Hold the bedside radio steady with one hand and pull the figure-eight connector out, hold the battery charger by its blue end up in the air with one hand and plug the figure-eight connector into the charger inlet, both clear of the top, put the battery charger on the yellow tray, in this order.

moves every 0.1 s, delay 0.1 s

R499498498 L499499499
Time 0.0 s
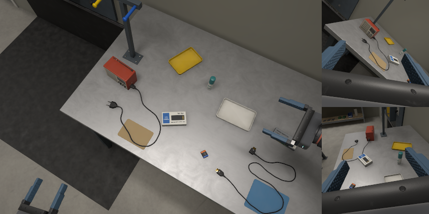C568 R592678318421526555554487583110e676595190 L414699269528515595588457481110e389793145

Re506509502
R500498499e515521498
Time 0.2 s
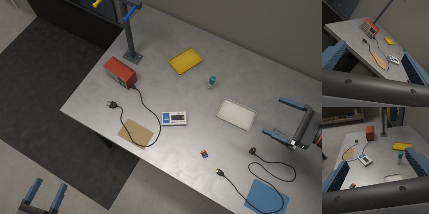C568 R592678318421527555554488583110e676595190 L414699269528515595588457481110e389793145

Re520529496
Re521531496 L501498498
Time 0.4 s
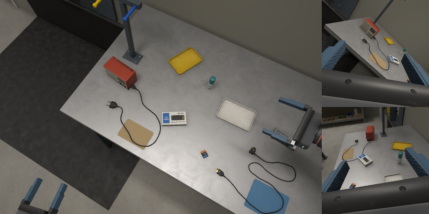C568 R592678318421526555554487583110e679599188 L413699269528515595588457481110e389793145

R499498498e518529497
Re516527498 L499499499
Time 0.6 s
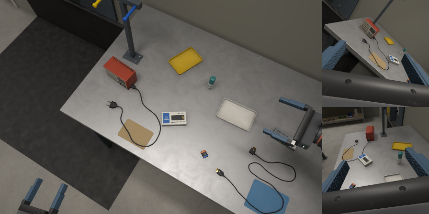C568 R592678318421526555554487583110e683605187 L414699269528515595588457481110e389793145

Re515526499
R501499498 L501498498
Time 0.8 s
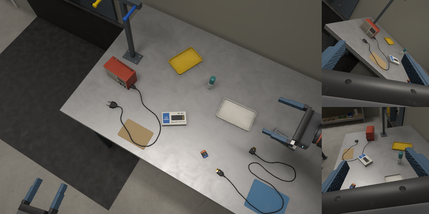C568 R591678318421527555554487583110e686609186 L413699269527515595588457481110e389793145

hold
hold
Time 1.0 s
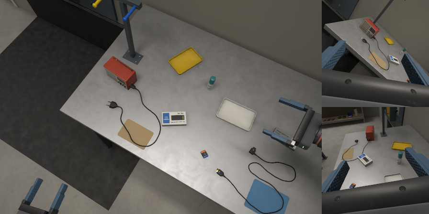C568 R592679318421526555554488583110e686609185 L414699269528515595588457481110e389793145

hold
R499498499
R499500500500499500500 L500498500500499500500
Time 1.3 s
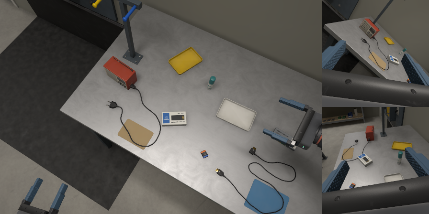C568 R592679318421526555554488583110e686609185 L414699269528515595588457481110e389793145

R498510506502496503500 L504496506498497501500
R496522514503492506500 L510493514497494502500
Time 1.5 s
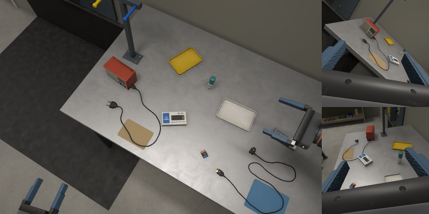C568 R592679318420526554553487584110e686609186 L414699270527515595589457482110e389793145

R491533523503490507500 L516491522495491503500
R486538529503490507500 L520491526494489503500
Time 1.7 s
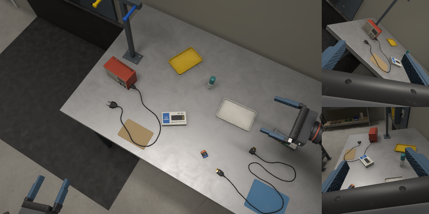C568 R591685322416521549548488587110e689616192 L417697273522518596590458488110e389792152

R477538529503491507500e509560559 L520492527493488503500
R470533527503492507500e504561557 L520493526493487503500
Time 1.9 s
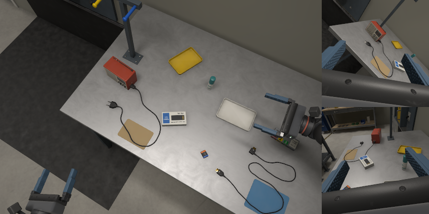C568 R588694329411515543542489590110e692628203 L421696280513524596592460497110e391791163

R463528526503492506500 L520494526494487503500
R462523524503493505500 L520495524494489503492e489474543
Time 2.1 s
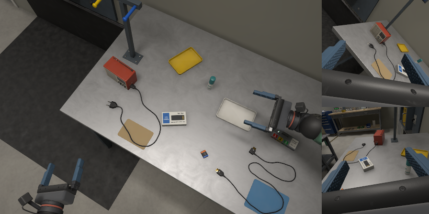C568 R581701335408510538537489592110e694640214 L426695286503529596592463508110e394788175

R469515518502495504500 L517497519495492503500e446453523
R476508511502497503500 L510498512497494502500e420437508
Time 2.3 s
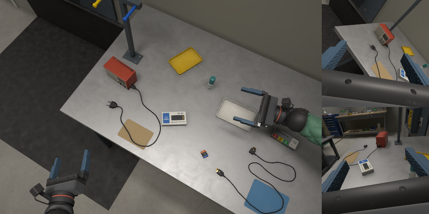C568 R573706341406506533533488594110e693653224 L430694291495533594592465517102e394784184

R480504507 L506500508498496501500e422432503
R482504506501498501500 L506500508497496501500e438433509
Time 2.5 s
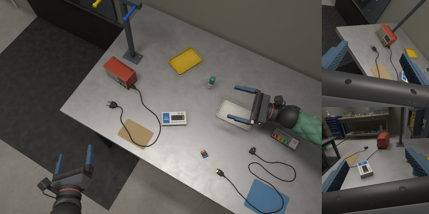C568 R569708343405504532531487594110e693661229 L432694294491534594592467521102e378772186

R483505508500498501500 L507501510497496501493e455438513
R478507511500498500500 L509503513496495501500e464437520
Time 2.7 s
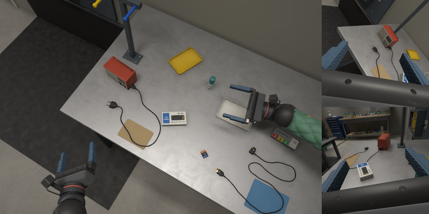C568 R565709345405503530529487595110e692666232 L434694296487536593591468525095e364758188

R472507512499498499500 L511504515495494501500e474439526
R468507512499498498500 L511503516495493501492e486445531
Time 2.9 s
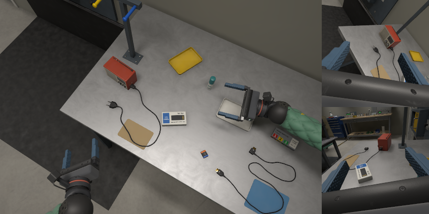C568 R560711348404503529528487595110e691674236 L436696299483538591591470530095e357745192

R462507514498498496500 L514504519495492502500e498451537
R453507517498498495497e471560535 L517507523494490503492e509456545
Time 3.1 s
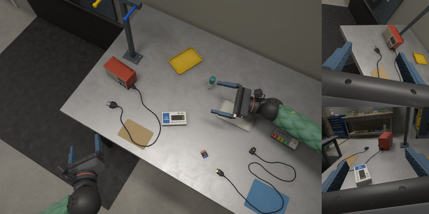C568 R553713351404505527526488596110e688684240 L438696303477540589589472536087e353733198

R447507518497499494500e465557539 L519509526493489503500e519464549
R446507519497500493500e461548540 L520511526493488503492e525468549
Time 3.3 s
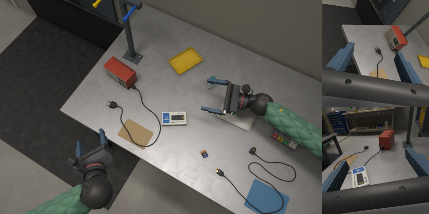C568 R543715355404509525524489596107e683695247 L442698308469543585586476544079e354724206

R447504518497501492500e459536540 L519512525493488503500e525466545
R447503517496502491500e457529540 L518513524493488503493e525461542
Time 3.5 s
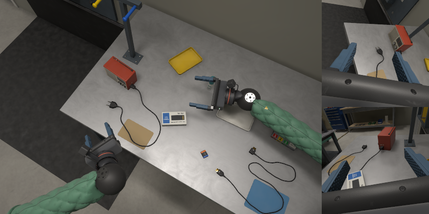C568 R532717360404515525523491597107e676705255 L447701314461546579583480553071e359717217

R446502516496503490500e454525541 L518514524493488503500e527460541
R447502517496504490500e451523540 L517515523493488503492e530462538
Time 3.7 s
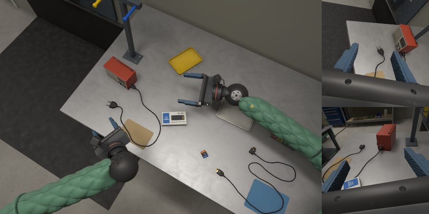C568 R520717364406521525524492597107e668711263 L450705319453549573578485561064e364708225

R446502518495505489500e449515541 L517516524493488503500e533463537
R448502518494506488500e450502541 L516517524493489503492e535465534
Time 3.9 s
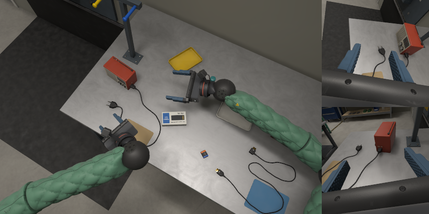C568 R506719369409531527527494596107e654716275 L455709326443552564571492570056e374696237

R448501518494507488500 L516518523494490502500e536468531
R448501518494507487500 L516517523495491502493e536469528
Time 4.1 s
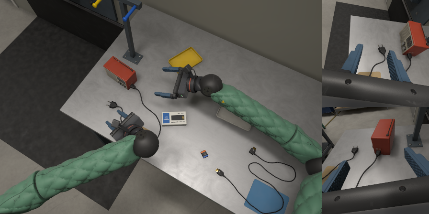C568 R495719374413539530531496595107e644715283 L459714332437553557565497576048e381688243

R449502518494508487500 L515518524496494501500e536473525
R448502519493509486497e462496522 L516519526e534473522
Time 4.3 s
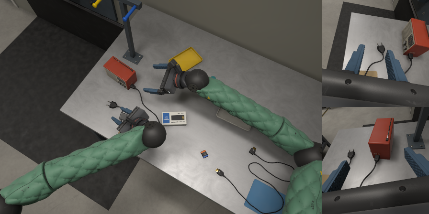C568 R487720377417546531534497594107e639714287 L461717335434553553562499578041e384685245

R450503520493510486500e433491534 L515519526e531474518
R450504522492510484500 L515520526
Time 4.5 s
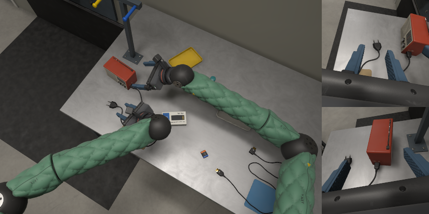C568 R477721381423554534540499592104e627712294 L464721341433554551561501579041e391678250

R451505524491510485500 L514520527
R456508527491511485500 L513522527
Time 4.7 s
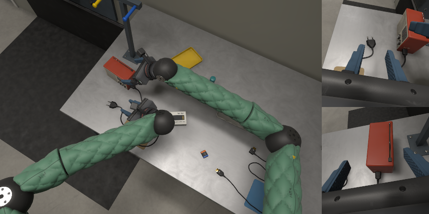C568 R466721387432564535546500589104e613709301 L467726347433554551561500579041e396674253

R466510525491511485500 L512521527
R478510521492511485500 L511521527
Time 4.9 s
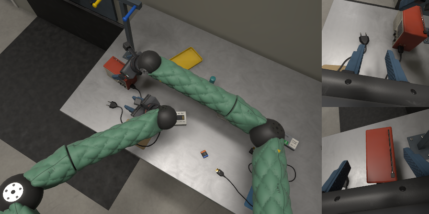C568 R457724393442573535553501585104e599706306 L470731353433554551561500579041e402677255

R491508513494509489500 L510520529
R498502504e479497502 L508519529e542472515
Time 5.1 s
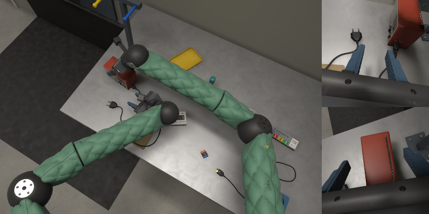C568 R453726397452580535559500581104e587702309 L472735359433554551561500579041e407680257

Re489501501 L506519531
L503511532
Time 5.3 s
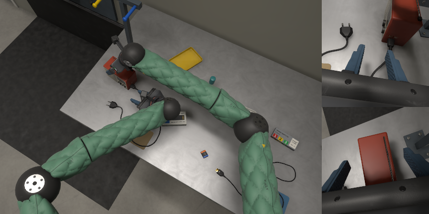C568 R453727398455582535561500579104e583700310 L474740366433554551561501579041e415677260

R500499498 L500516527
L496508522
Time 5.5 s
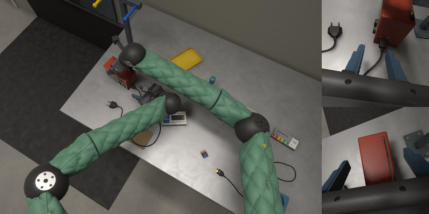C568 R453726398454582535561500579104e583700310 L475743374433554551561500579041e423675262

L496504512
R500498498 L499500503
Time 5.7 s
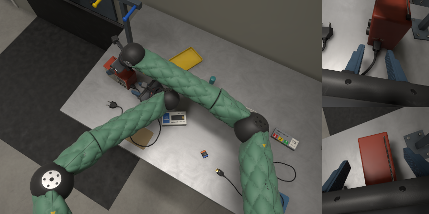C568 R453727398455582535561500579104e583700310 L473745377433554551561500579041e424676263

hold
hold
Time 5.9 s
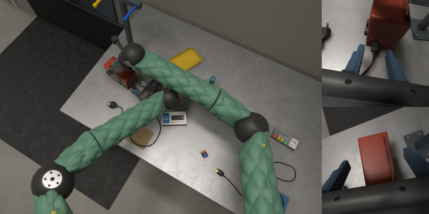C568 R453727398455582535561500579104e583700310 L474745378434554551561500579041e424677263

hold
L500499499
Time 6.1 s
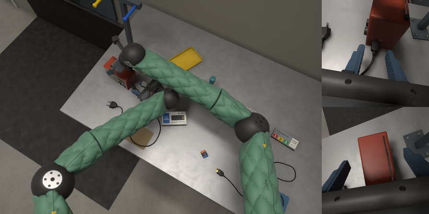C568 R453727398455582535561500579104e583700310 L474745378434554551561500579041e425677263

hold
R498497498 L500498498
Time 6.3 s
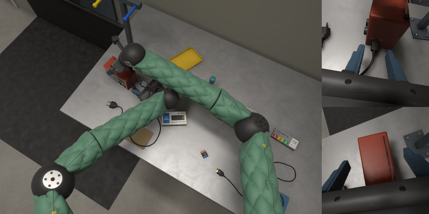C568 R453727398455582535561500579104e583700310 L474745378434554551561500579041e425677263

R498497498
L499497498
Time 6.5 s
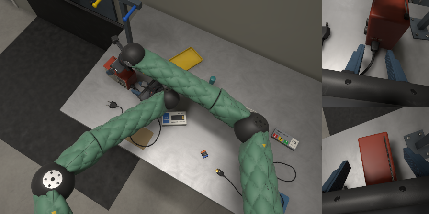C568 R453726398455582535561500579104e583700310 L474745378434554551561500579041e425677263

hold
R500498498
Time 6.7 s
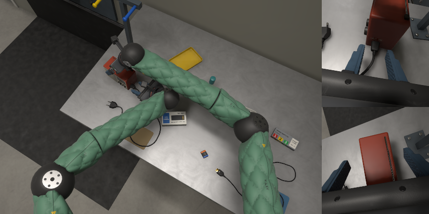C568 R452726398455582535561500579104e583700310 L474745378434554551561500579041e424677263

hold
Re495491502
Re498480503
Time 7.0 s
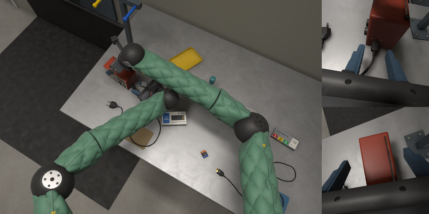C568 R453726398455582535561500579104e583700310 L474745378434554551561500579041e424677263

Re498472504
Re497474503 L500498498
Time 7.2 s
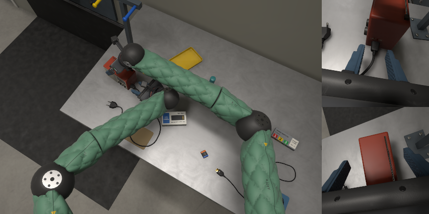C568 R452727398455582535561500579104e585691311 L474745378434554551561500579041e424677263

Re495473503
Re495473502
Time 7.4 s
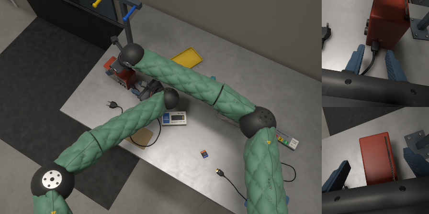C568 R452727397455582535561500579104e586685312 L474745378434554551561500579041e424677263

Re492474502 Le507511502
R499498498
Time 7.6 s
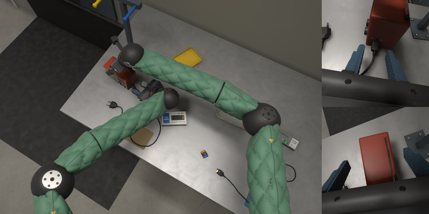C568 R452727398455582535561500579104e586681312 L474745378434554551561500579041e424677263

Re489475501 Le507508502
Re488467500
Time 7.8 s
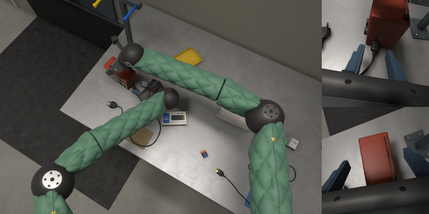C568 R453726398455582535561500579104e586676312 L474745378434554551561500579041e424677263

Re486468500
Re487484500
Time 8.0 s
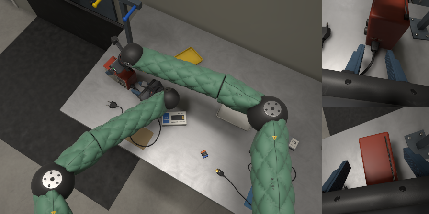C568 R452726398454582535561500579104e585667312 L474745378434554551561500579041e424677263

R501498499
hold
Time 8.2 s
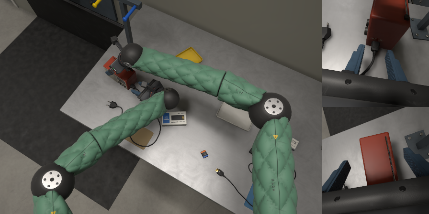C568 R452726397455582535561500579104e584662311 L474745377434554551561500579041e424677263

hold
hold
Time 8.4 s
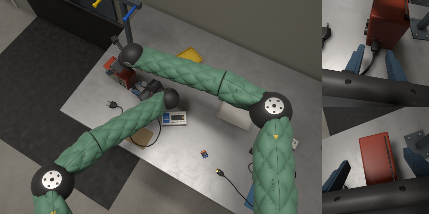C568 R453727398455582535561500579104e584661311 L474745378434554551561500579041e424677263

hold
R497502499 L497501500
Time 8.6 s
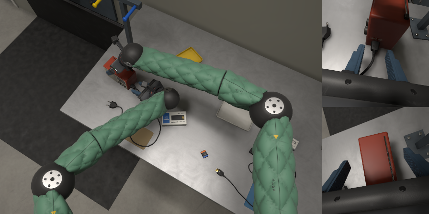C568 R453727398455582535561500579104e584661311 L474745378434554551561500579041e424677263

R496507501 L495504502500500500493
R494512503 L493507504
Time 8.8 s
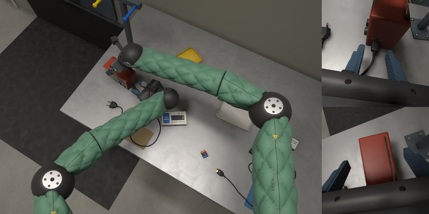C568 R452728398455582535561500579104e584662311 L473745378434554551561500579041e424677263

R493515504500500500492 L492508505
R492517504 L491509505501499500500
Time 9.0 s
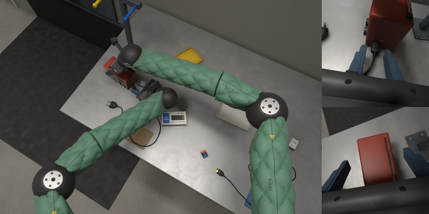C568 R451731399455582535561500579104e582663312 L472747379434554551561500579034e424679263

R493516504500500500494 L492508504
R494512503 L494506503
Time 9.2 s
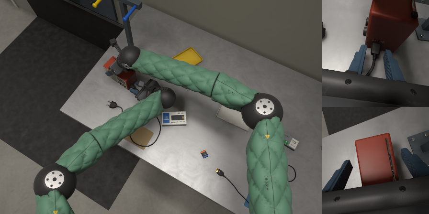C568 R449736401455582534561500579092e579667312 L470750381433554551561500580034e425681263

R496508501 L495503502
R498503500 L497501500
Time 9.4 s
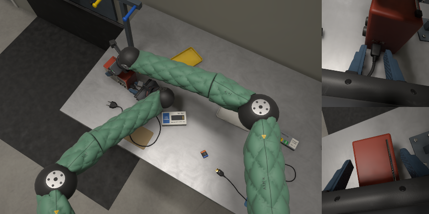C568 R448738401455582534561500579092e578668312 L469751382433554551561500579034e425681263

hold
R499498498
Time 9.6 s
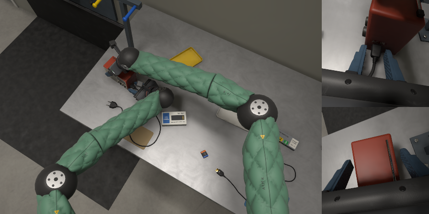C568 R448738401454582535561500579092e577669313 L469752382433554551561500579034e425682263

R499497498500500500460
R499498498500500500460
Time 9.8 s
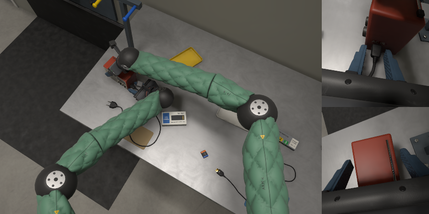C568 R448738401454582534561500579092e577669313 L469752382433554551561500579034e425682263

R500498498501500500460
R500498498501500500460
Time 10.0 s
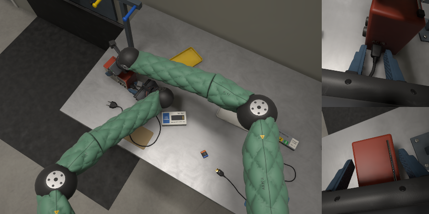C568 R448738401454582534561500579076e577669313 L468752382433554551561500579034e425682263

R500498498500500500460
R500498499500500500490
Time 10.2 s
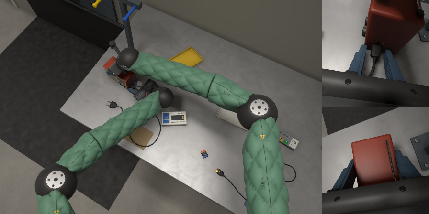C568 R448738401454582535561500579070e577669313 L468752382433554551561500579034e425682263

R500498499500500500490
R500498498500500500490
hold
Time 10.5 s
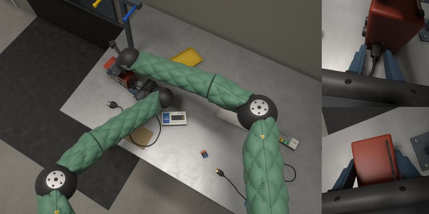C568 R448738401454582534561501579070e577669313 L469752382433554551561500579034e425682263

hold
hold
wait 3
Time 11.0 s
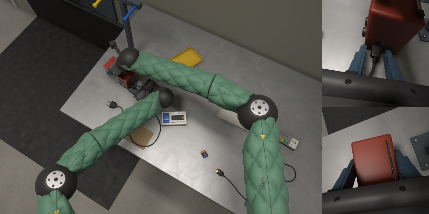C568 R448738401454582535561500579070e578669313 L469752382433554551561500579034e425682263

hold
hold
L499498498
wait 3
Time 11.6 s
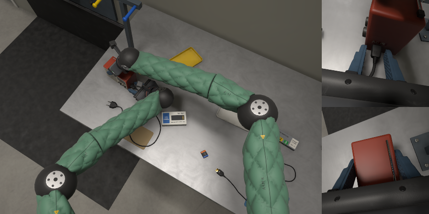C568 R448738401454582535561500579070e578669313 L468752382433554551561500579034e424682263

L499498499500500500466
hold
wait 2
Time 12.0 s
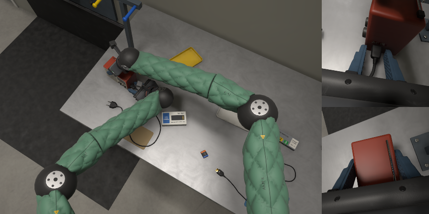C568 R448738401454582535561500579070e578669313 L468752382433554551561500579031e425682263

hold
hold
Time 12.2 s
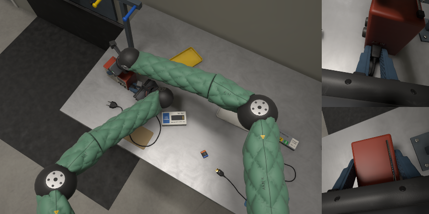C568 R448738401454582535561500579070e578669313 L468752382433554551561500579018e425682263

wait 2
L501498498
L502498497
L503497496
R499498499 L504497496
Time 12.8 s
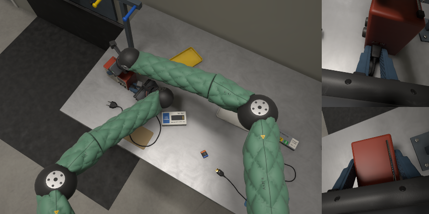C568 R448738401454582535561500579070e578669313 L468752382433554551561500579018e425682263

L504497495
R498498500501500500500 L505498495
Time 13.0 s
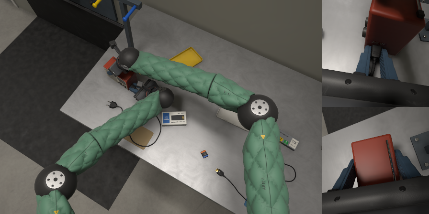C568 R448738401455582534561501579070e578669313 L469751382433554551561500579018e425682263

L506498494
L508498493
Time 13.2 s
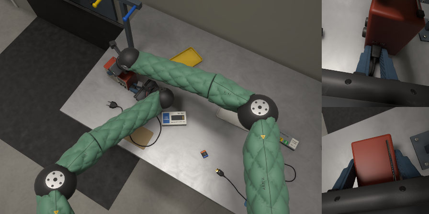C568 R448738401455582534561500579070e578668313 L469751381433554551561500579018e424682263

L509498492
L510499492
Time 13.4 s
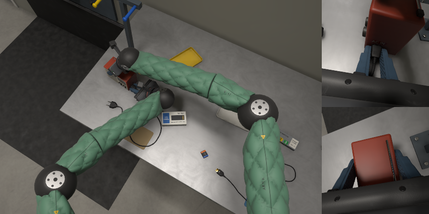C568 R448738401455583534561500579070e578668313 L469751381433554551561500579018e425682263

L510499492
R498498500 L508498492
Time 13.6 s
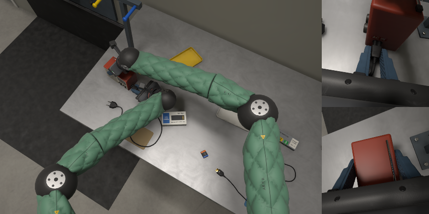C568 R448738401454582535561500579070e578668313 L472752379433554551561500579018e425682263

L505497494e508503501
hold
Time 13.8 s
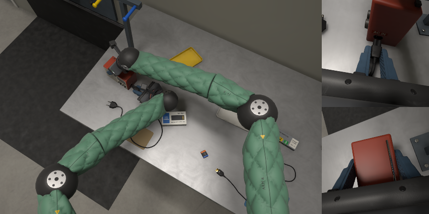C568 R448738401454582535561500579070e578669313 L473751378433554551561500579018e425682263

hold
hold
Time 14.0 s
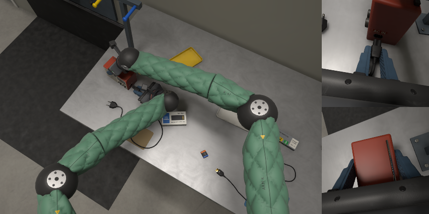C568 R448738401454582535561500579070e578669313 L474751378433554551561500579018e426680263

hold
R500498498500500499530 L501497495500505499500
L502495491500510499500
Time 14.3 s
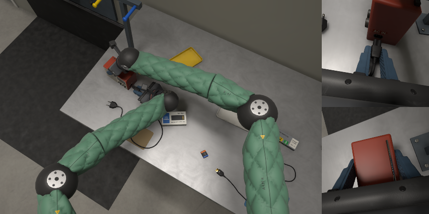C568 R448738401454582535561500579070e578669313 L473751378433554551561500579018e426680263

L502493488500515499500
R500495498 L504493486500518498500
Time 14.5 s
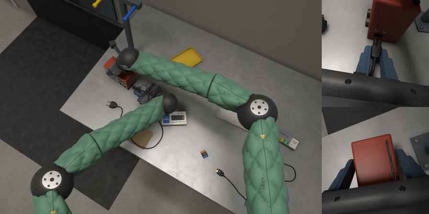C568 R448738401454582535561500579091e577669313 L474751376437554556566499575018e421679262

R502485497e494500500 L505493484500520498500
R505473494e500492499 L506492484500520498500
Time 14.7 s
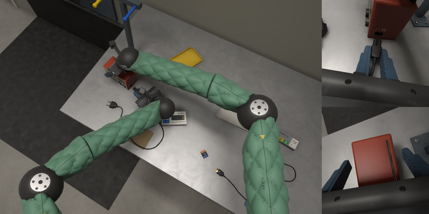C568 R448738401455582535561500579100e577668313 L475750374445555563575499566018e414676260

R513464487500498500500 L506493484500520498500
R522464479500495500500 L507493484500520498500
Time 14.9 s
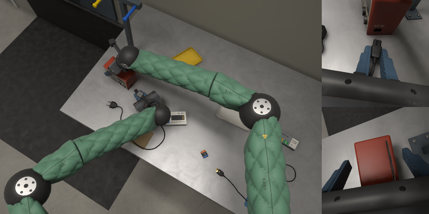C568 R449733400455582535561500579100e579665312 L476748371456556571584498554018e407673257

R531473471499492499500 L507493484500520498500e473496487
R536484465499490499500 L508493484500520498500e475494487
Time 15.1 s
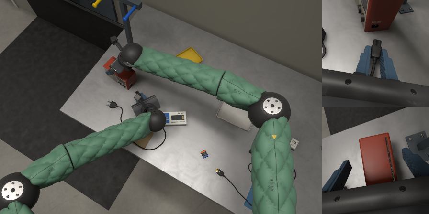C568 R453726396454582534558500581100e586661311 L477747367467556576591497542018e400671254

R538493462499488499500 L507494484500520498500
R539499462499488498500 L507495483500519498500
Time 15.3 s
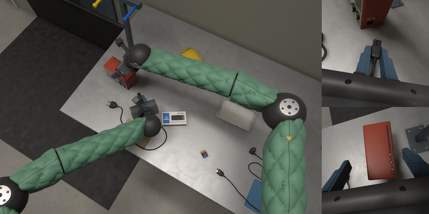C568 R461722389452582530553500585100e596660309 L479746364479556580596495528018e394669251

R538501462499488498500e539507490 L507494483500519498500
R538503462499488498496 L508494482500520498500
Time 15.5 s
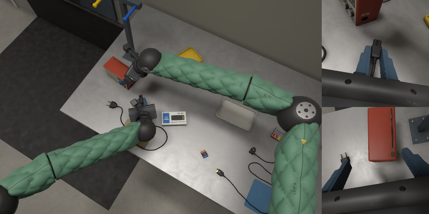C568 R469722382451583526545499589100e606660307 L481745361491556582599494515018e388668248

R539505461499488498500 L507493482500520498500e478496485
R538507462498488498495 L508494482500520498500e482495487
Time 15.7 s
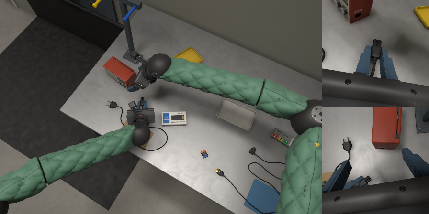C568 R478723372449584520535499594096e621661302 L483744356506556582600493497018e381666243

R539509462498488498500 L508495481500520498500e484495488
R539512462499488499500 L508495481500520498500e485493488
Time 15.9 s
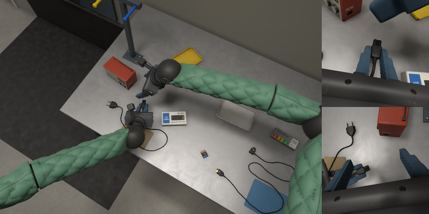C568 R484724366449585516530499596091e625662300 L484743354516556581599492486018e379665242

R539515462499488498500 L508494481500520497500e489489490
R538517462499488498500 L509494480500521497500e490493491
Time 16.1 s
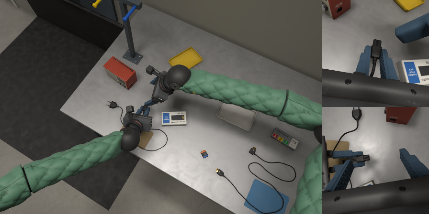C568 R494727356449585511519499598091e638665293 L486742349531556577595491469018e373662237

R535521465499488498500 L509494480500520498500e489499491
R532526469500488498497 L508495480500520498500e495496495
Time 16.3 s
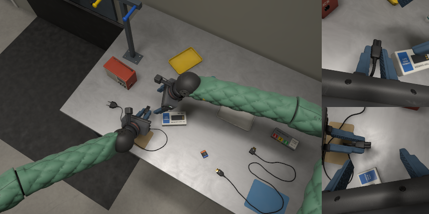C568 R500730350449586507513499599091e641666291 L488741346540555573590489458018e372661236

R522526478500490499500 L508495481500520498500e503480499
R513523486499493499500 L508494480500520498500e514461504
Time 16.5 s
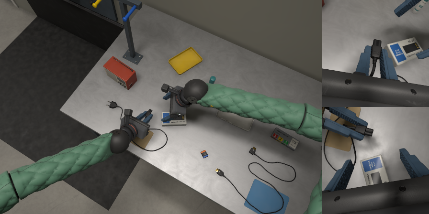C568 R507735344450586503505499600087e648669287 L490741342551555567583488446018e369661234

R505513493 L509494480500520498500
L508494479500520498500
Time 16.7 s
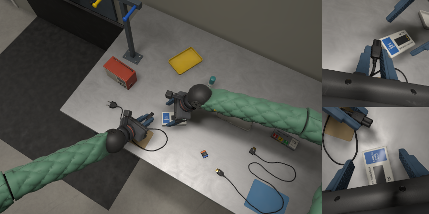C568 R510741341450587500499500600088e650671286 L491740338560554559575487435018e370654233

L507495479500519499500
L507495478500520499500
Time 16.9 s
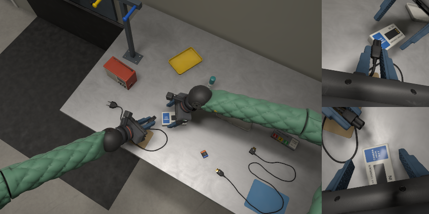C568 R511742341450587499498500600088e650672286 L493739334569553549564486424018e374644234

L507495477500520499500
R500499499 L507495478499519499500e528478511
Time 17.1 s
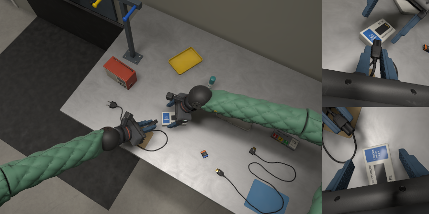C568 R511742341450587499498500600088e650672286 L495738329576552539553486416018e379635235

L506495482499516499500e522488510
L504496487500512499500e517496510
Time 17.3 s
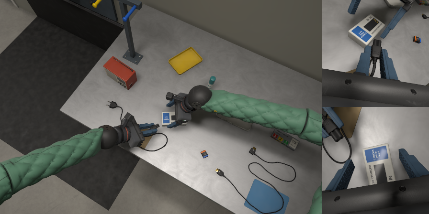C568 R511742341450587499498500600088e650672286 L496737325581551529541486410018e384630236

R499498499 L502498492500507499500
hold
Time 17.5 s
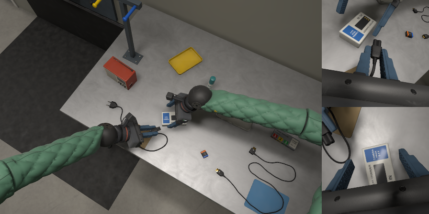C568 R511742341450587499498500600088e650672286 L497736322584551521532485407018e386627236

hold
hold
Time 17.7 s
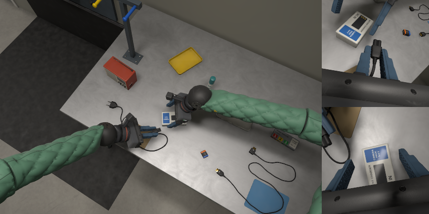C568 R511742341450587499498500600088e650672286 L497736322584551518530485406018e387627237

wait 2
R501498498 L500499499
hold
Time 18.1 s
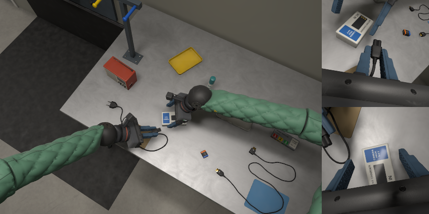C568 R511742341450587499498500600088e650672286 L497736322584551519530485406018e387627237

hold
L500498499
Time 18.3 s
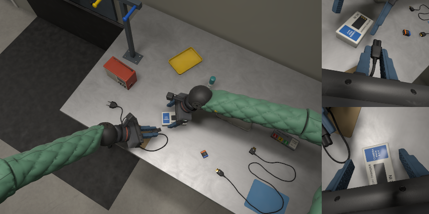C568 R511742341450587499498500600088e650672286 L498737322584551519530485406018e387627237

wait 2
R498502499
R496506500501499500500
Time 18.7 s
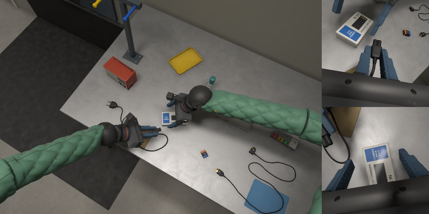C568 R511742341450587499498500600088e650672286 L498737322584551519530485406018e387627237

R494511499
R493514499500500500495
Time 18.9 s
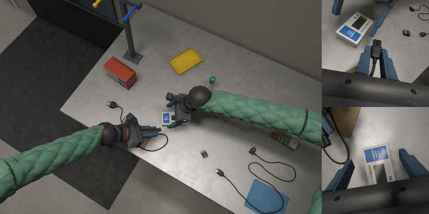C568 R510744341450587499498500600088e649672286 L498737322584551519530485406018e387627237

R493515499500500500500
R494515499500500500490
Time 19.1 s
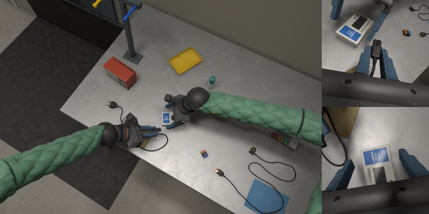C568 R509747341450587499498500600088e648673287 L498737322584551519530485406018e387627237

R496512498
R497508498
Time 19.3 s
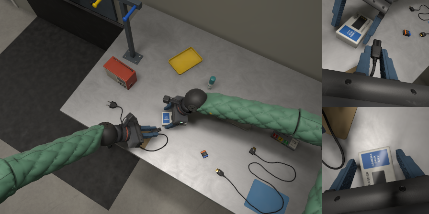C568 R508750341450587499497500600078e647675288 L498737322584551519530485406018e387627237

R498503499
R499500499
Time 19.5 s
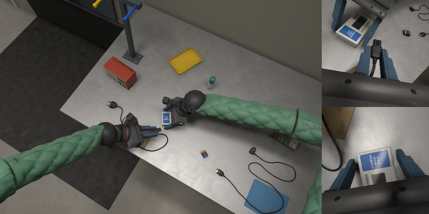C568 R507753341450587499498500600078e646676289 L498737322584551519530485406018e387627237

hold
R500498498501500500460
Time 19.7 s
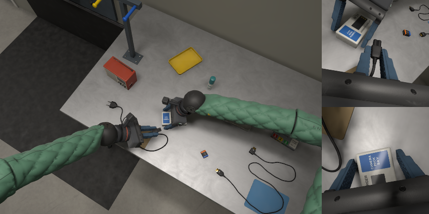C568 R507753341450587499498500600078e646676289 L498737322584551519530485406018e387627237

R499498499501500500460
R499498499500500500460
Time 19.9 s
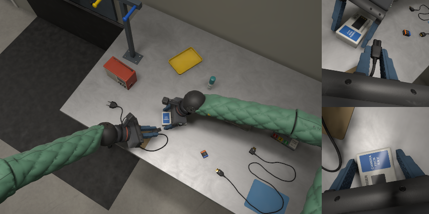C568 R507753341450587499498499600072e646676289 L498737322584551519530485406018e387627237

R499499499500500500460
R500499498500500500490
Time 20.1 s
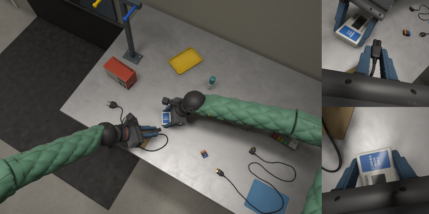C568 R507753341450587499498499600062e646676289 L498737322584551519530485406018e387627237

R500499498500500500490
R500499499500500500490
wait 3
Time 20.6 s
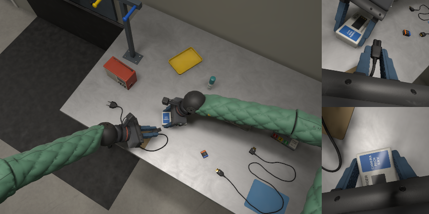C568 R507753341450587500498499600062e646676289 L498737322584551519530485406018e387627237

hold
R499495498
R500490498
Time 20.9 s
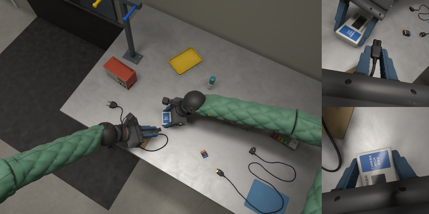C568 R507753341450587499498499600062e646676289 L498737322584551519530485406018e387627237

R501485497500497500500e496497502
R503483495500493500500e497497502
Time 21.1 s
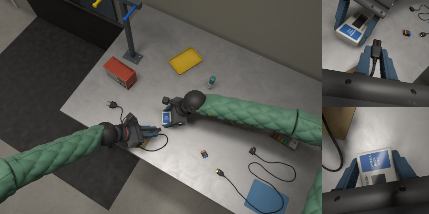C568 R507751341450587499497499600062e646675288 L498737322584551519530485406018e387627237

R504482493500487501500e498499501
R505484491500482502500
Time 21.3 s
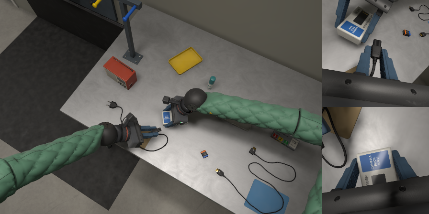C568 R508748340450586496491499600062e647674288 L498736322584551519530485406018e387627237

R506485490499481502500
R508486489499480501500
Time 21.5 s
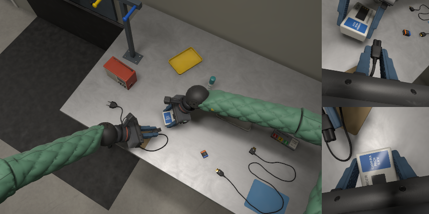C568 R509745338450586489477499597062e648674288 L498737322584551519530485406018e387627237

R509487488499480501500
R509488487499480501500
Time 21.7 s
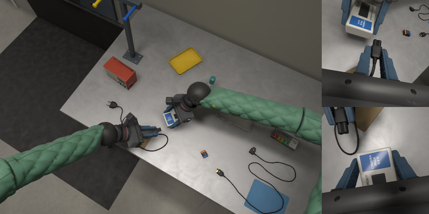C568 R511742336451585481463499593062e648675287 L498737322584551519530485406018e387627237

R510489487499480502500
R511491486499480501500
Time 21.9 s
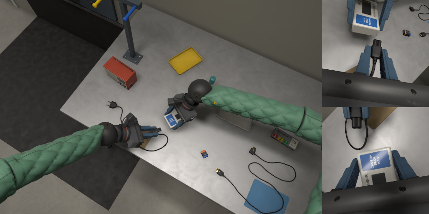C568 R513740333453584474450500587062e648675287 L498737322584551519530485406018e387627237

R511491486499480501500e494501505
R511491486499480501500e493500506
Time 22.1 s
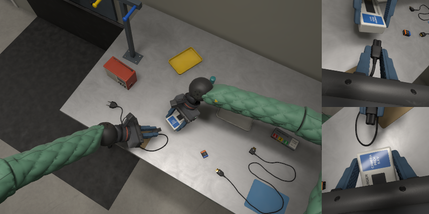C568 R516738330458584465435499576062e648675287 L498737322584551519530485406018e387627237

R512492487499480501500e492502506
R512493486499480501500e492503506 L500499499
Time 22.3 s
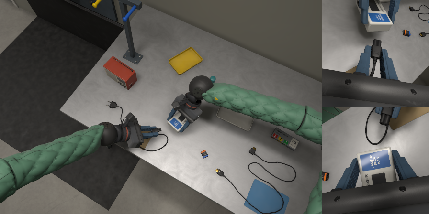C568 R518737328461583460427499569062e648675287 L498737322584551519530485406018e387627237

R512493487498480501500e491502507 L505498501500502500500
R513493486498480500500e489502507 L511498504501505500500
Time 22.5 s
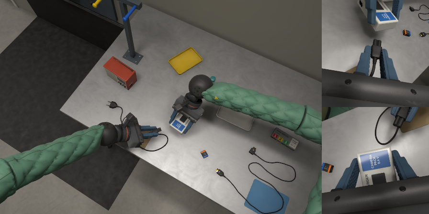C568 R521736324468582453416499554062e648675288 L498736322584551518529485406018e388627238

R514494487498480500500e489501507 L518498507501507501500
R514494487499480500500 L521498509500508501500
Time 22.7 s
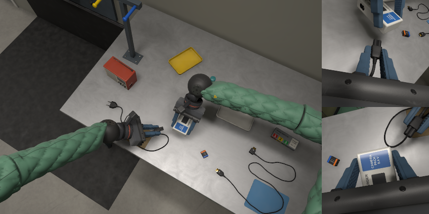C568 R524735322475581447409499542062e647675288 L502737324585551514524485404018e393627240

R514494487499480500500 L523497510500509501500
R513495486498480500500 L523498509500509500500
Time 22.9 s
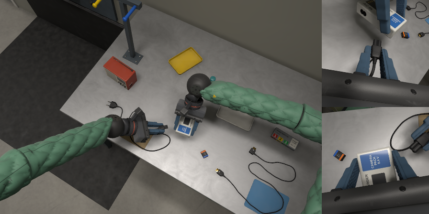C568 R526734320481581445405499531062e646675288 L506736326585551509520485403018e396626242

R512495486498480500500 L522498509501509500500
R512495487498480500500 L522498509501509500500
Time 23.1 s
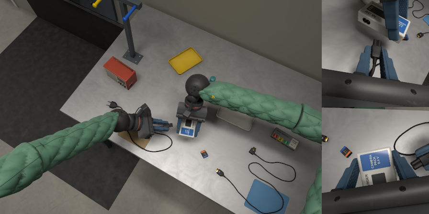C568 R529734317489580441402499518062e646675289 L511736328586552504513485402018e403626245

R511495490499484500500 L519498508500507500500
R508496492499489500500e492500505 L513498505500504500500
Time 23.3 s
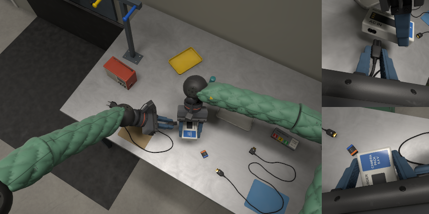C568 R532733315497579439400499504062e645675290 L515736330586552499507486401018e409627248

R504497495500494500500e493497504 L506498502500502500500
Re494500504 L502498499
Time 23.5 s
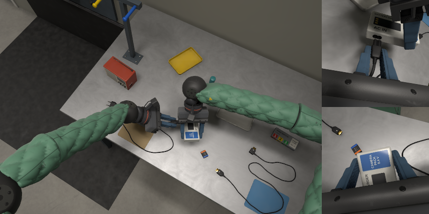C568 R533733314501579439400499497062e644675290 L518736331585552496505486401018e413628250

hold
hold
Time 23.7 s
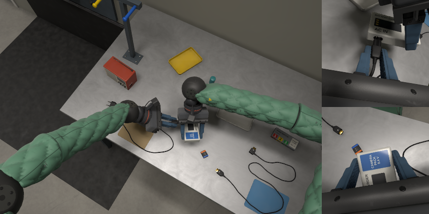C568 R533733314502579439400499496062e644674290 L518736331586552496504485401018e414628250

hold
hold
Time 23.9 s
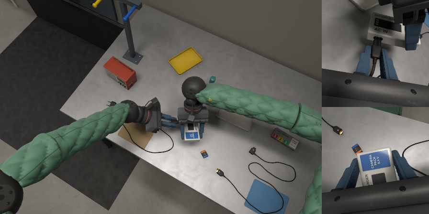C568 R533733314502579439400499496062e644674290 L518736331585552496504485401018e414628250

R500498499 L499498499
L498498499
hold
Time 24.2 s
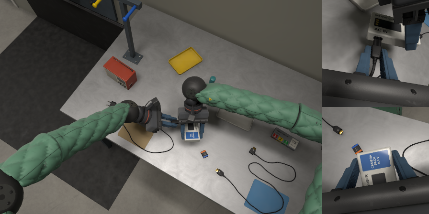C568 R533733314502579439400499496062e644674290 L518736331585552496504485401018e414628250

hold
hold
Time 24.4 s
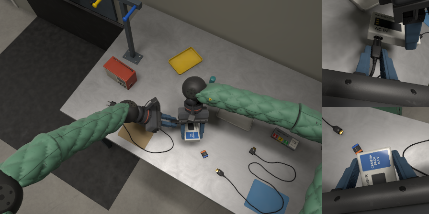C568 R533733314502579439400499496062e644674290 L518736331585552496504485401018e414628250

L503500498501501501500
L505501498
L504500498501501501500
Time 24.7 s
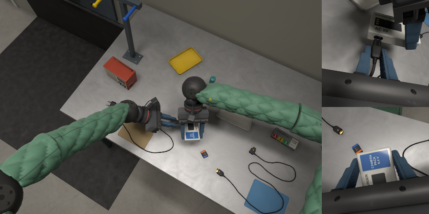C568 R533733314502579439400499496062e644674290 L518736331585552496504486401018e414628251

hold
hold
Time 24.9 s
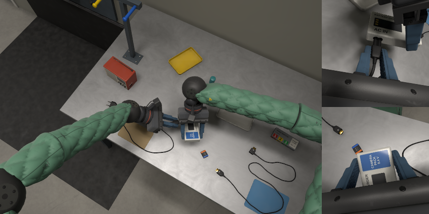C568 R533733314502579439400499496062e644674290 L519737331585553495503486401018e416628251

hold
L500498499499500499500
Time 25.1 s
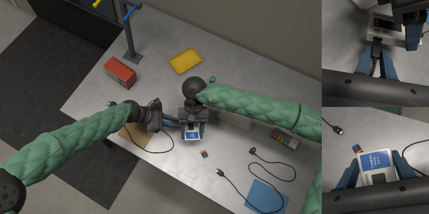C568 R533733314502579439400499496062e644674290 L519737331585553495503487401018e416627251

L501498499
L502498499500500499500
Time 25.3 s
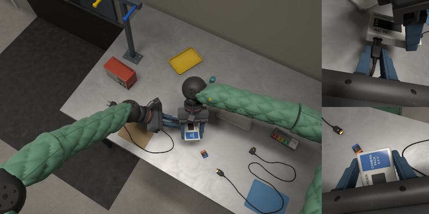C568 R533733314502579439400499496062e644674290 L519737331585552495503486401018e416628251

L502498499
L503498499
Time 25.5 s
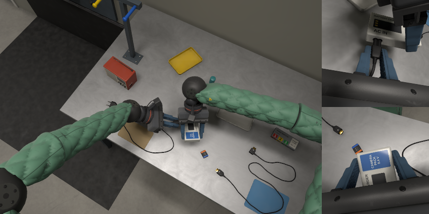C568 R533733314502579439400499496062e644674290 L520737331585552495503486401018e416628251

L504498499
L503498499
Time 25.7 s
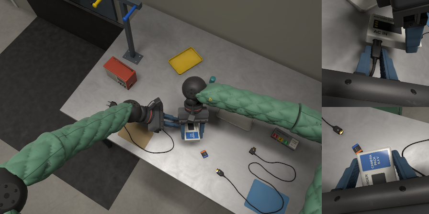C568 R533733314502579439400499496062e644674290 L521737331585552495503486401018e416628251

hold
hold
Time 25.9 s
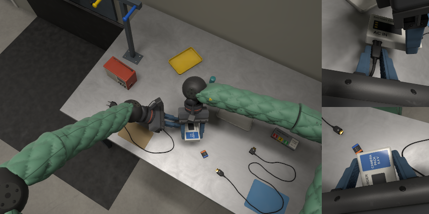C568 R533733314501579439400499496062e644674290 L521737331585552495503486401018e416628251

R499498498500499500500 L503498499
L506498499
R500498499500498501500 L508498499
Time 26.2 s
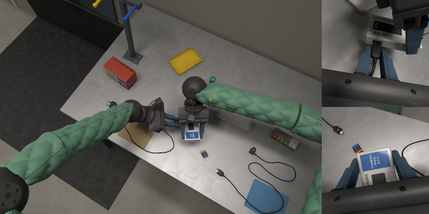C568 R534733314502579439400500496062e644674290 L522737331585552495503486401018e417628252

L508498499
L508498499
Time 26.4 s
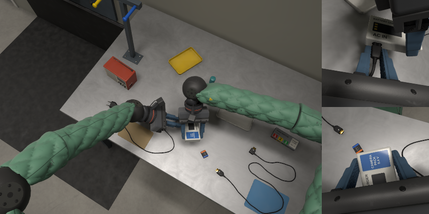C568 R534733314502579439400499496062e645674290 L523737331585552495503486401018e418628252

R498499498500498501500 L509498499
L510498498
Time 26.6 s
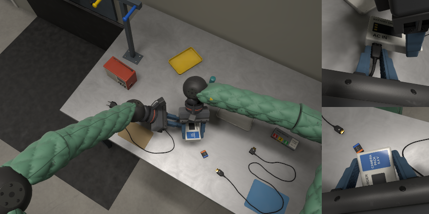C568 R534733314502579439400499496062e645674290 L524737331585552495503486401018e418628252

R497499498500496502500 L512498498
L513498498
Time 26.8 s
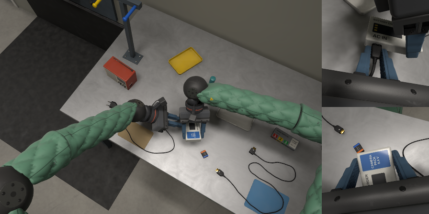C568 R535733314502579439400499496062e645674289 L525737331585553495503486401018e420628252

L512498498
L511498498
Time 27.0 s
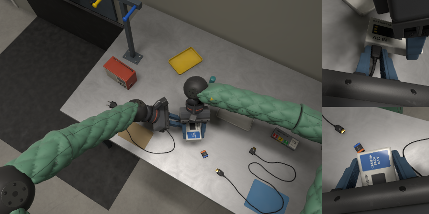C568 R535733314502579439400500496062e645674289 L526737331585553495503486401018e420628252

L509498497e504514506
R494498497500497502500 L503498497
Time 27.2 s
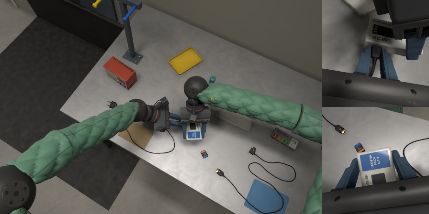C568 R535733314502579439400500497062e645674289 L526737331585553495503486401018e420628253

R493498497500498501500 L498498497
L493498497
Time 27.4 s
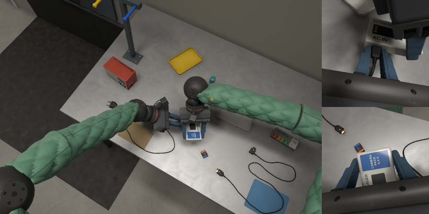C568 R534733314502579439400500497062e645674289 L525737331585552495503486401018e419629252

R495498498500499500500 L491499497
L493499498
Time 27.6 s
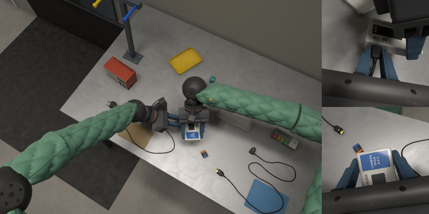C568 R534733314502579439400499495062e644674290 L524737331585552495503486401018e418629252

hold
hold
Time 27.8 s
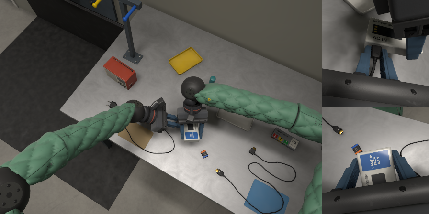C568 R533733314503579439400499495062e644674290 L523737331586552495503486401018e417629252

R501498499500501500500 L499498499500500500532
R501498499 L501498499
hold
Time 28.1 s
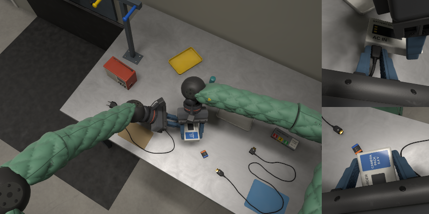C568 R533733314502579439400499495062e644675290 L523737331585552495503486401026e417629252

L500497499500500500508
L494487500
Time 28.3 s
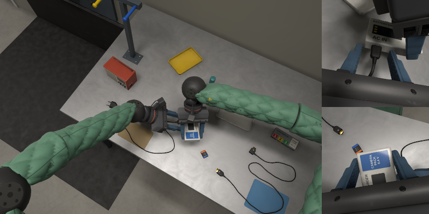C568 R533733314502579439400499496062e644675290 L524737331586552495503486401050e417629252

R498498501 L486474501500500500510
R493497511501504500500 L475465506
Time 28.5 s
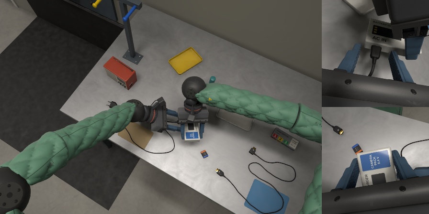C568 R533733314502579439400499496062e644675290 L523735331586552495503486401056e417628251

R486497523501508500500 L466463511500500500509
R482500538501512498500e476500514 L459461515
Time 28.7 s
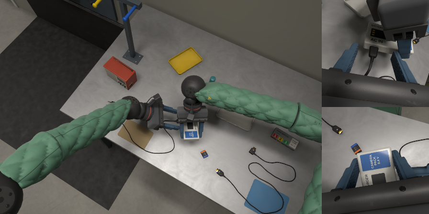C568 R531732317499580439400498499062e642675292 L517727333585552496503486401074e414620247

R476497546502513499500e469499518 L459470518500501500505
R474496551503515500500e469500517 L464478516500500500500
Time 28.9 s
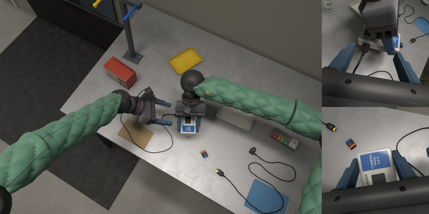C568 R529732323496579439400500505062e639674293 L510721336585552496503486401075e413619246

R474497551503516500500e467501517 L474484511
R476497550503516500500 L487491505
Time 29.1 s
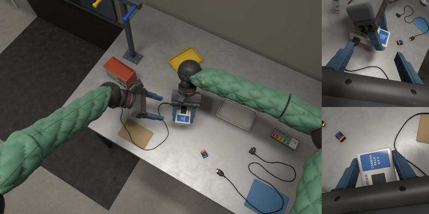C568 R523732334490580441401500516062e634674296 L502716340585552495503486401080e411617244

R477496552503516500500
R478497553502515499500
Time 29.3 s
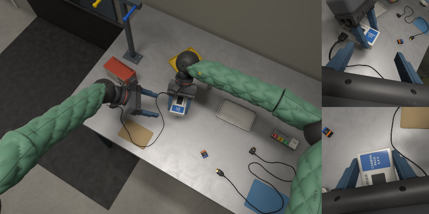C568 R519732345484581443404500527062e628674299 L499714342585552495503486401080e410617244

R478498552502515499500e457502517
R478499554503516499500
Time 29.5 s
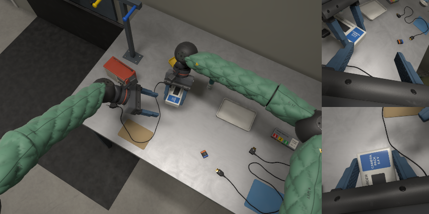C568 R514732356479581446407500537062e622674302 L499714342585552495503486401080e410617244

R481499554503516499500 L499499498
R484501554503516499500 L499499498
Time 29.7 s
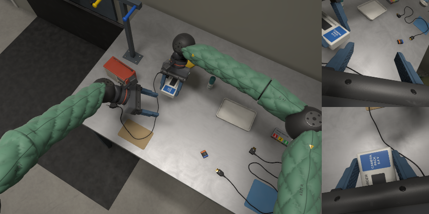C568 R510732368473582450412500547062e614673305 L499714342585552495503486401080e410616244

R487501555503515499500
R492502555503515499500e447507512
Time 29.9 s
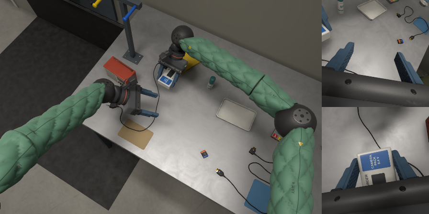C568 R507733380469583454418501557062e606675308 L499714342585552495503486401080e410617244

R497505555502516499500e443509511
R508508551502516499500
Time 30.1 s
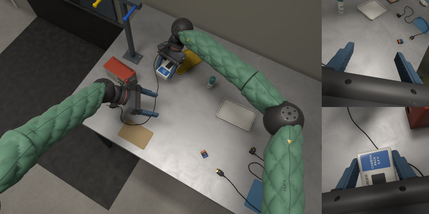C568 R505734392465584458424501565062e598675310 L499714342585552495503486401080e410617244

R519512547503516499500
R534515535503516498500
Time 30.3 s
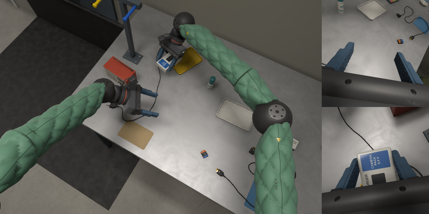C568 R506736403461584463432501573062e590676311 L499714342585552495503486401080e410616244

R543516521502515498500
R540512508501512499500
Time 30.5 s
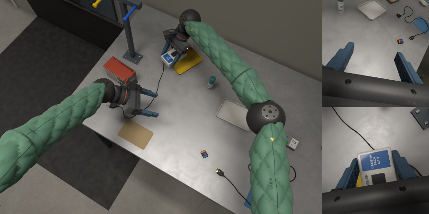C568 R513739411458585469441500581062e589679312 L499714342585552495503486401080e410616244

R530509501501509499500 L500498498
R515504498501505499500
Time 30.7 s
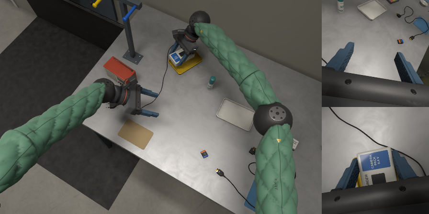C568 R521743413456586473449500586062e596680310 L499714342585552496503486401080e410616244

R505500498
L498498499
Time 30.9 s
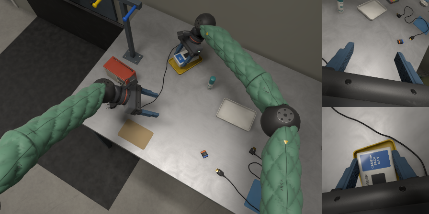C568 R525744413455586476452500588062e600680309 L499714342585552496503486401080e410616244

R500498498
hold
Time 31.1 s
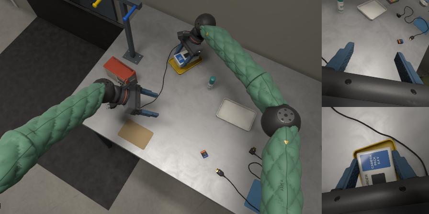C568 R525744413455586476452500588062e600680309 L499714342585552495503486401080e410617244

hold
L500498498
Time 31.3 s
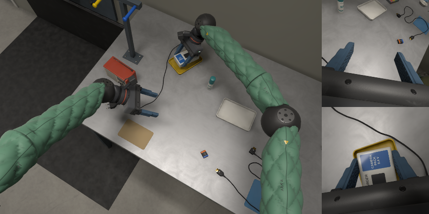C568 R525744413455586476452500588062e600680309 L499714342585552495503486401080e410616244

R499497498 L500498498
hold
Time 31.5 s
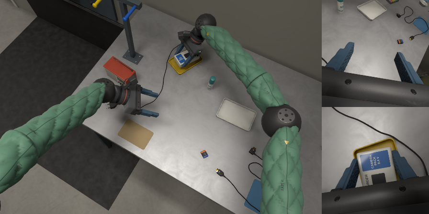C568 R526744413455586476452500588062e600680309 L499714342585552495503486401080e410616244

hold
R500502498
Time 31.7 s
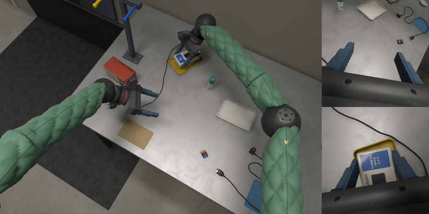C568 R525744413455586476452500588062e600680309 L499714342585552496503486401080e410616244

R500506498
R500510498501500500500
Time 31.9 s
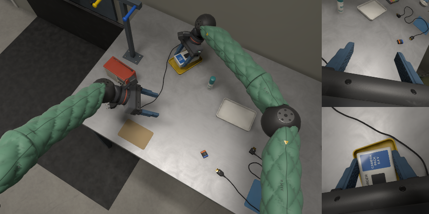C568 R525745413455586476452500588062e600681309 L499714342585552496503486401080e410616244

R500511499
R500510498
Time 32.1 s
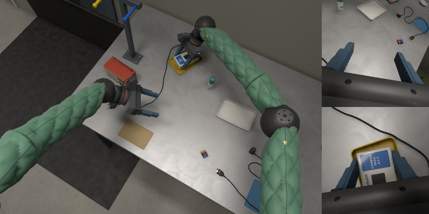C568 R525748413455586476452500588062e600682309 L499714342585552495503486401080e410616244

R499507498500500499510
R500502498500500499507
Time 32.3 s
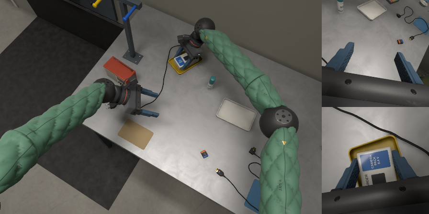C568 R525750413455586476452499588062e600683309 L499714342585552495503486401080e410616244

hold
R500499498
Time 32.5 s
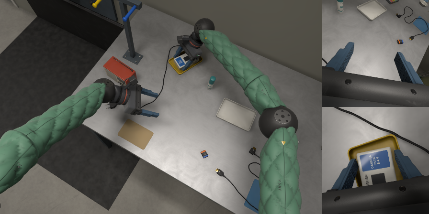C568 R526751413456586476452500588070e599684309 L499714342585552495503486401080e410616244

hold
hold
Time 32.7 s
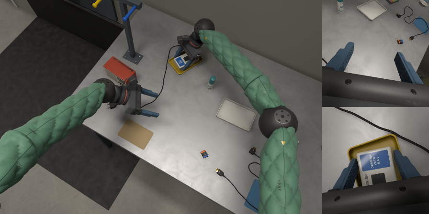C568 R526751413456586476452500588069e599684309 L499714342585552495503486401080e410616244

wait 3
R499497498
hold
R500497498
hold
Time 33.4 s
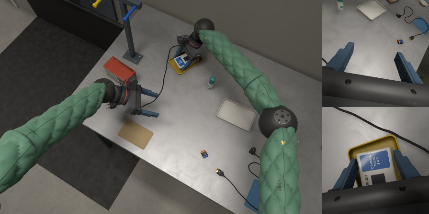C568 R525751413456586476452500588069e599684309 L499714342585552495503486401080e410616244

hold
R500488497
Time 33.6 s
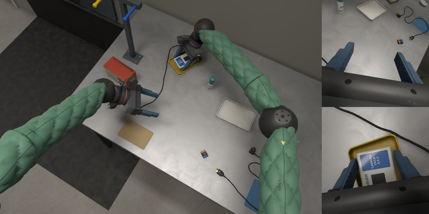C568 R526751413456586476452500588069e599684309 L499714342585552495503486401080e410616244

R500476497501500500515
R502464496e492488503
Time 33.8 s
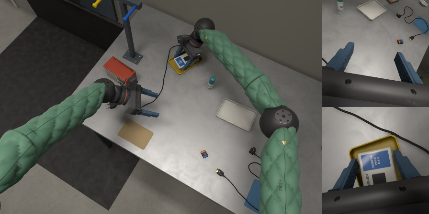C568 R526749413456586476452500588069e600683309 L499714342585552495503486401080e410616244

R505460494500500500531e494484501
R508457492e498488501
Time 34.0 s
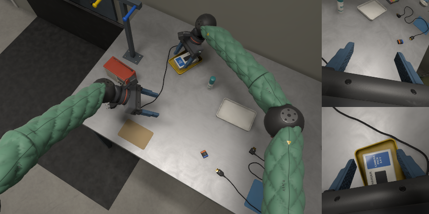C568 R526742412456587477452499588090e602679309 L499714342585552495503486401080e410617243

R509459491e500490500
R510471490e500495500
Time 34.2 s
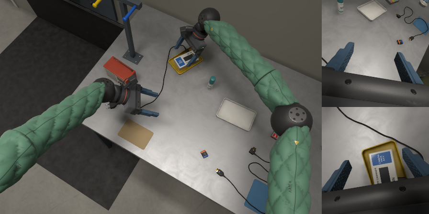C568 R528732411456586477452499588100e605674308 L499714342585552496503486401080e410616244

R508477492e497495501
R505487494
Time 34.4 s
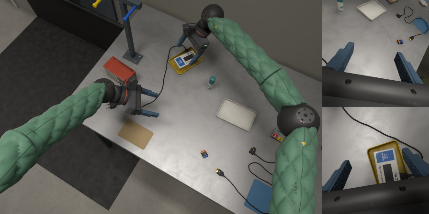C568 R530727409456586477452499588100e609672307 L499714342585552496503486401080e410616244

hold
hold
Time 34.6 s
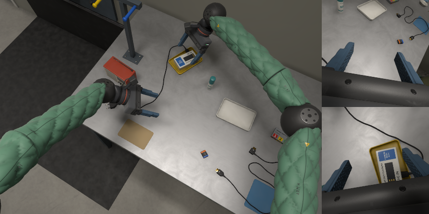C568 R531725409456586476452499588100e611670306 L499714342585552495503486401080e410617244

hold
hold
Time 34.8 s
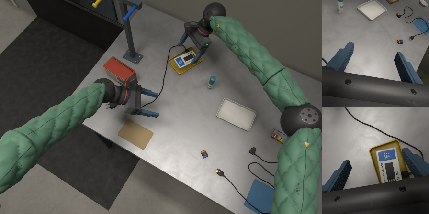C568 R531725409456586476452500588100e611670306 L499714342585552495503486401080e410616244

hold
hold
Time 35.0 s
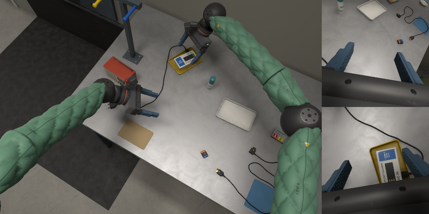C568 R531725409456586476452500588100e611670306 L499714342585552495503486401080e410616244

hold
hold
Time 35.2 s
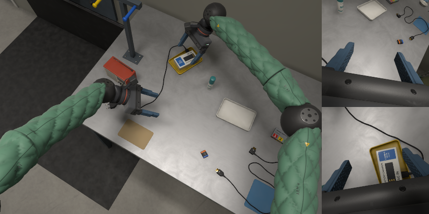C568 R531725409456586476452500588100e611670306 L499714342585552495503486401080e410616244

hold
hold
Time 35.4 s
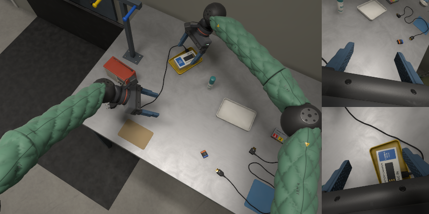C568 R531725409456586476452500588100e611670306 L499714342585552495503486401080e410616244

done
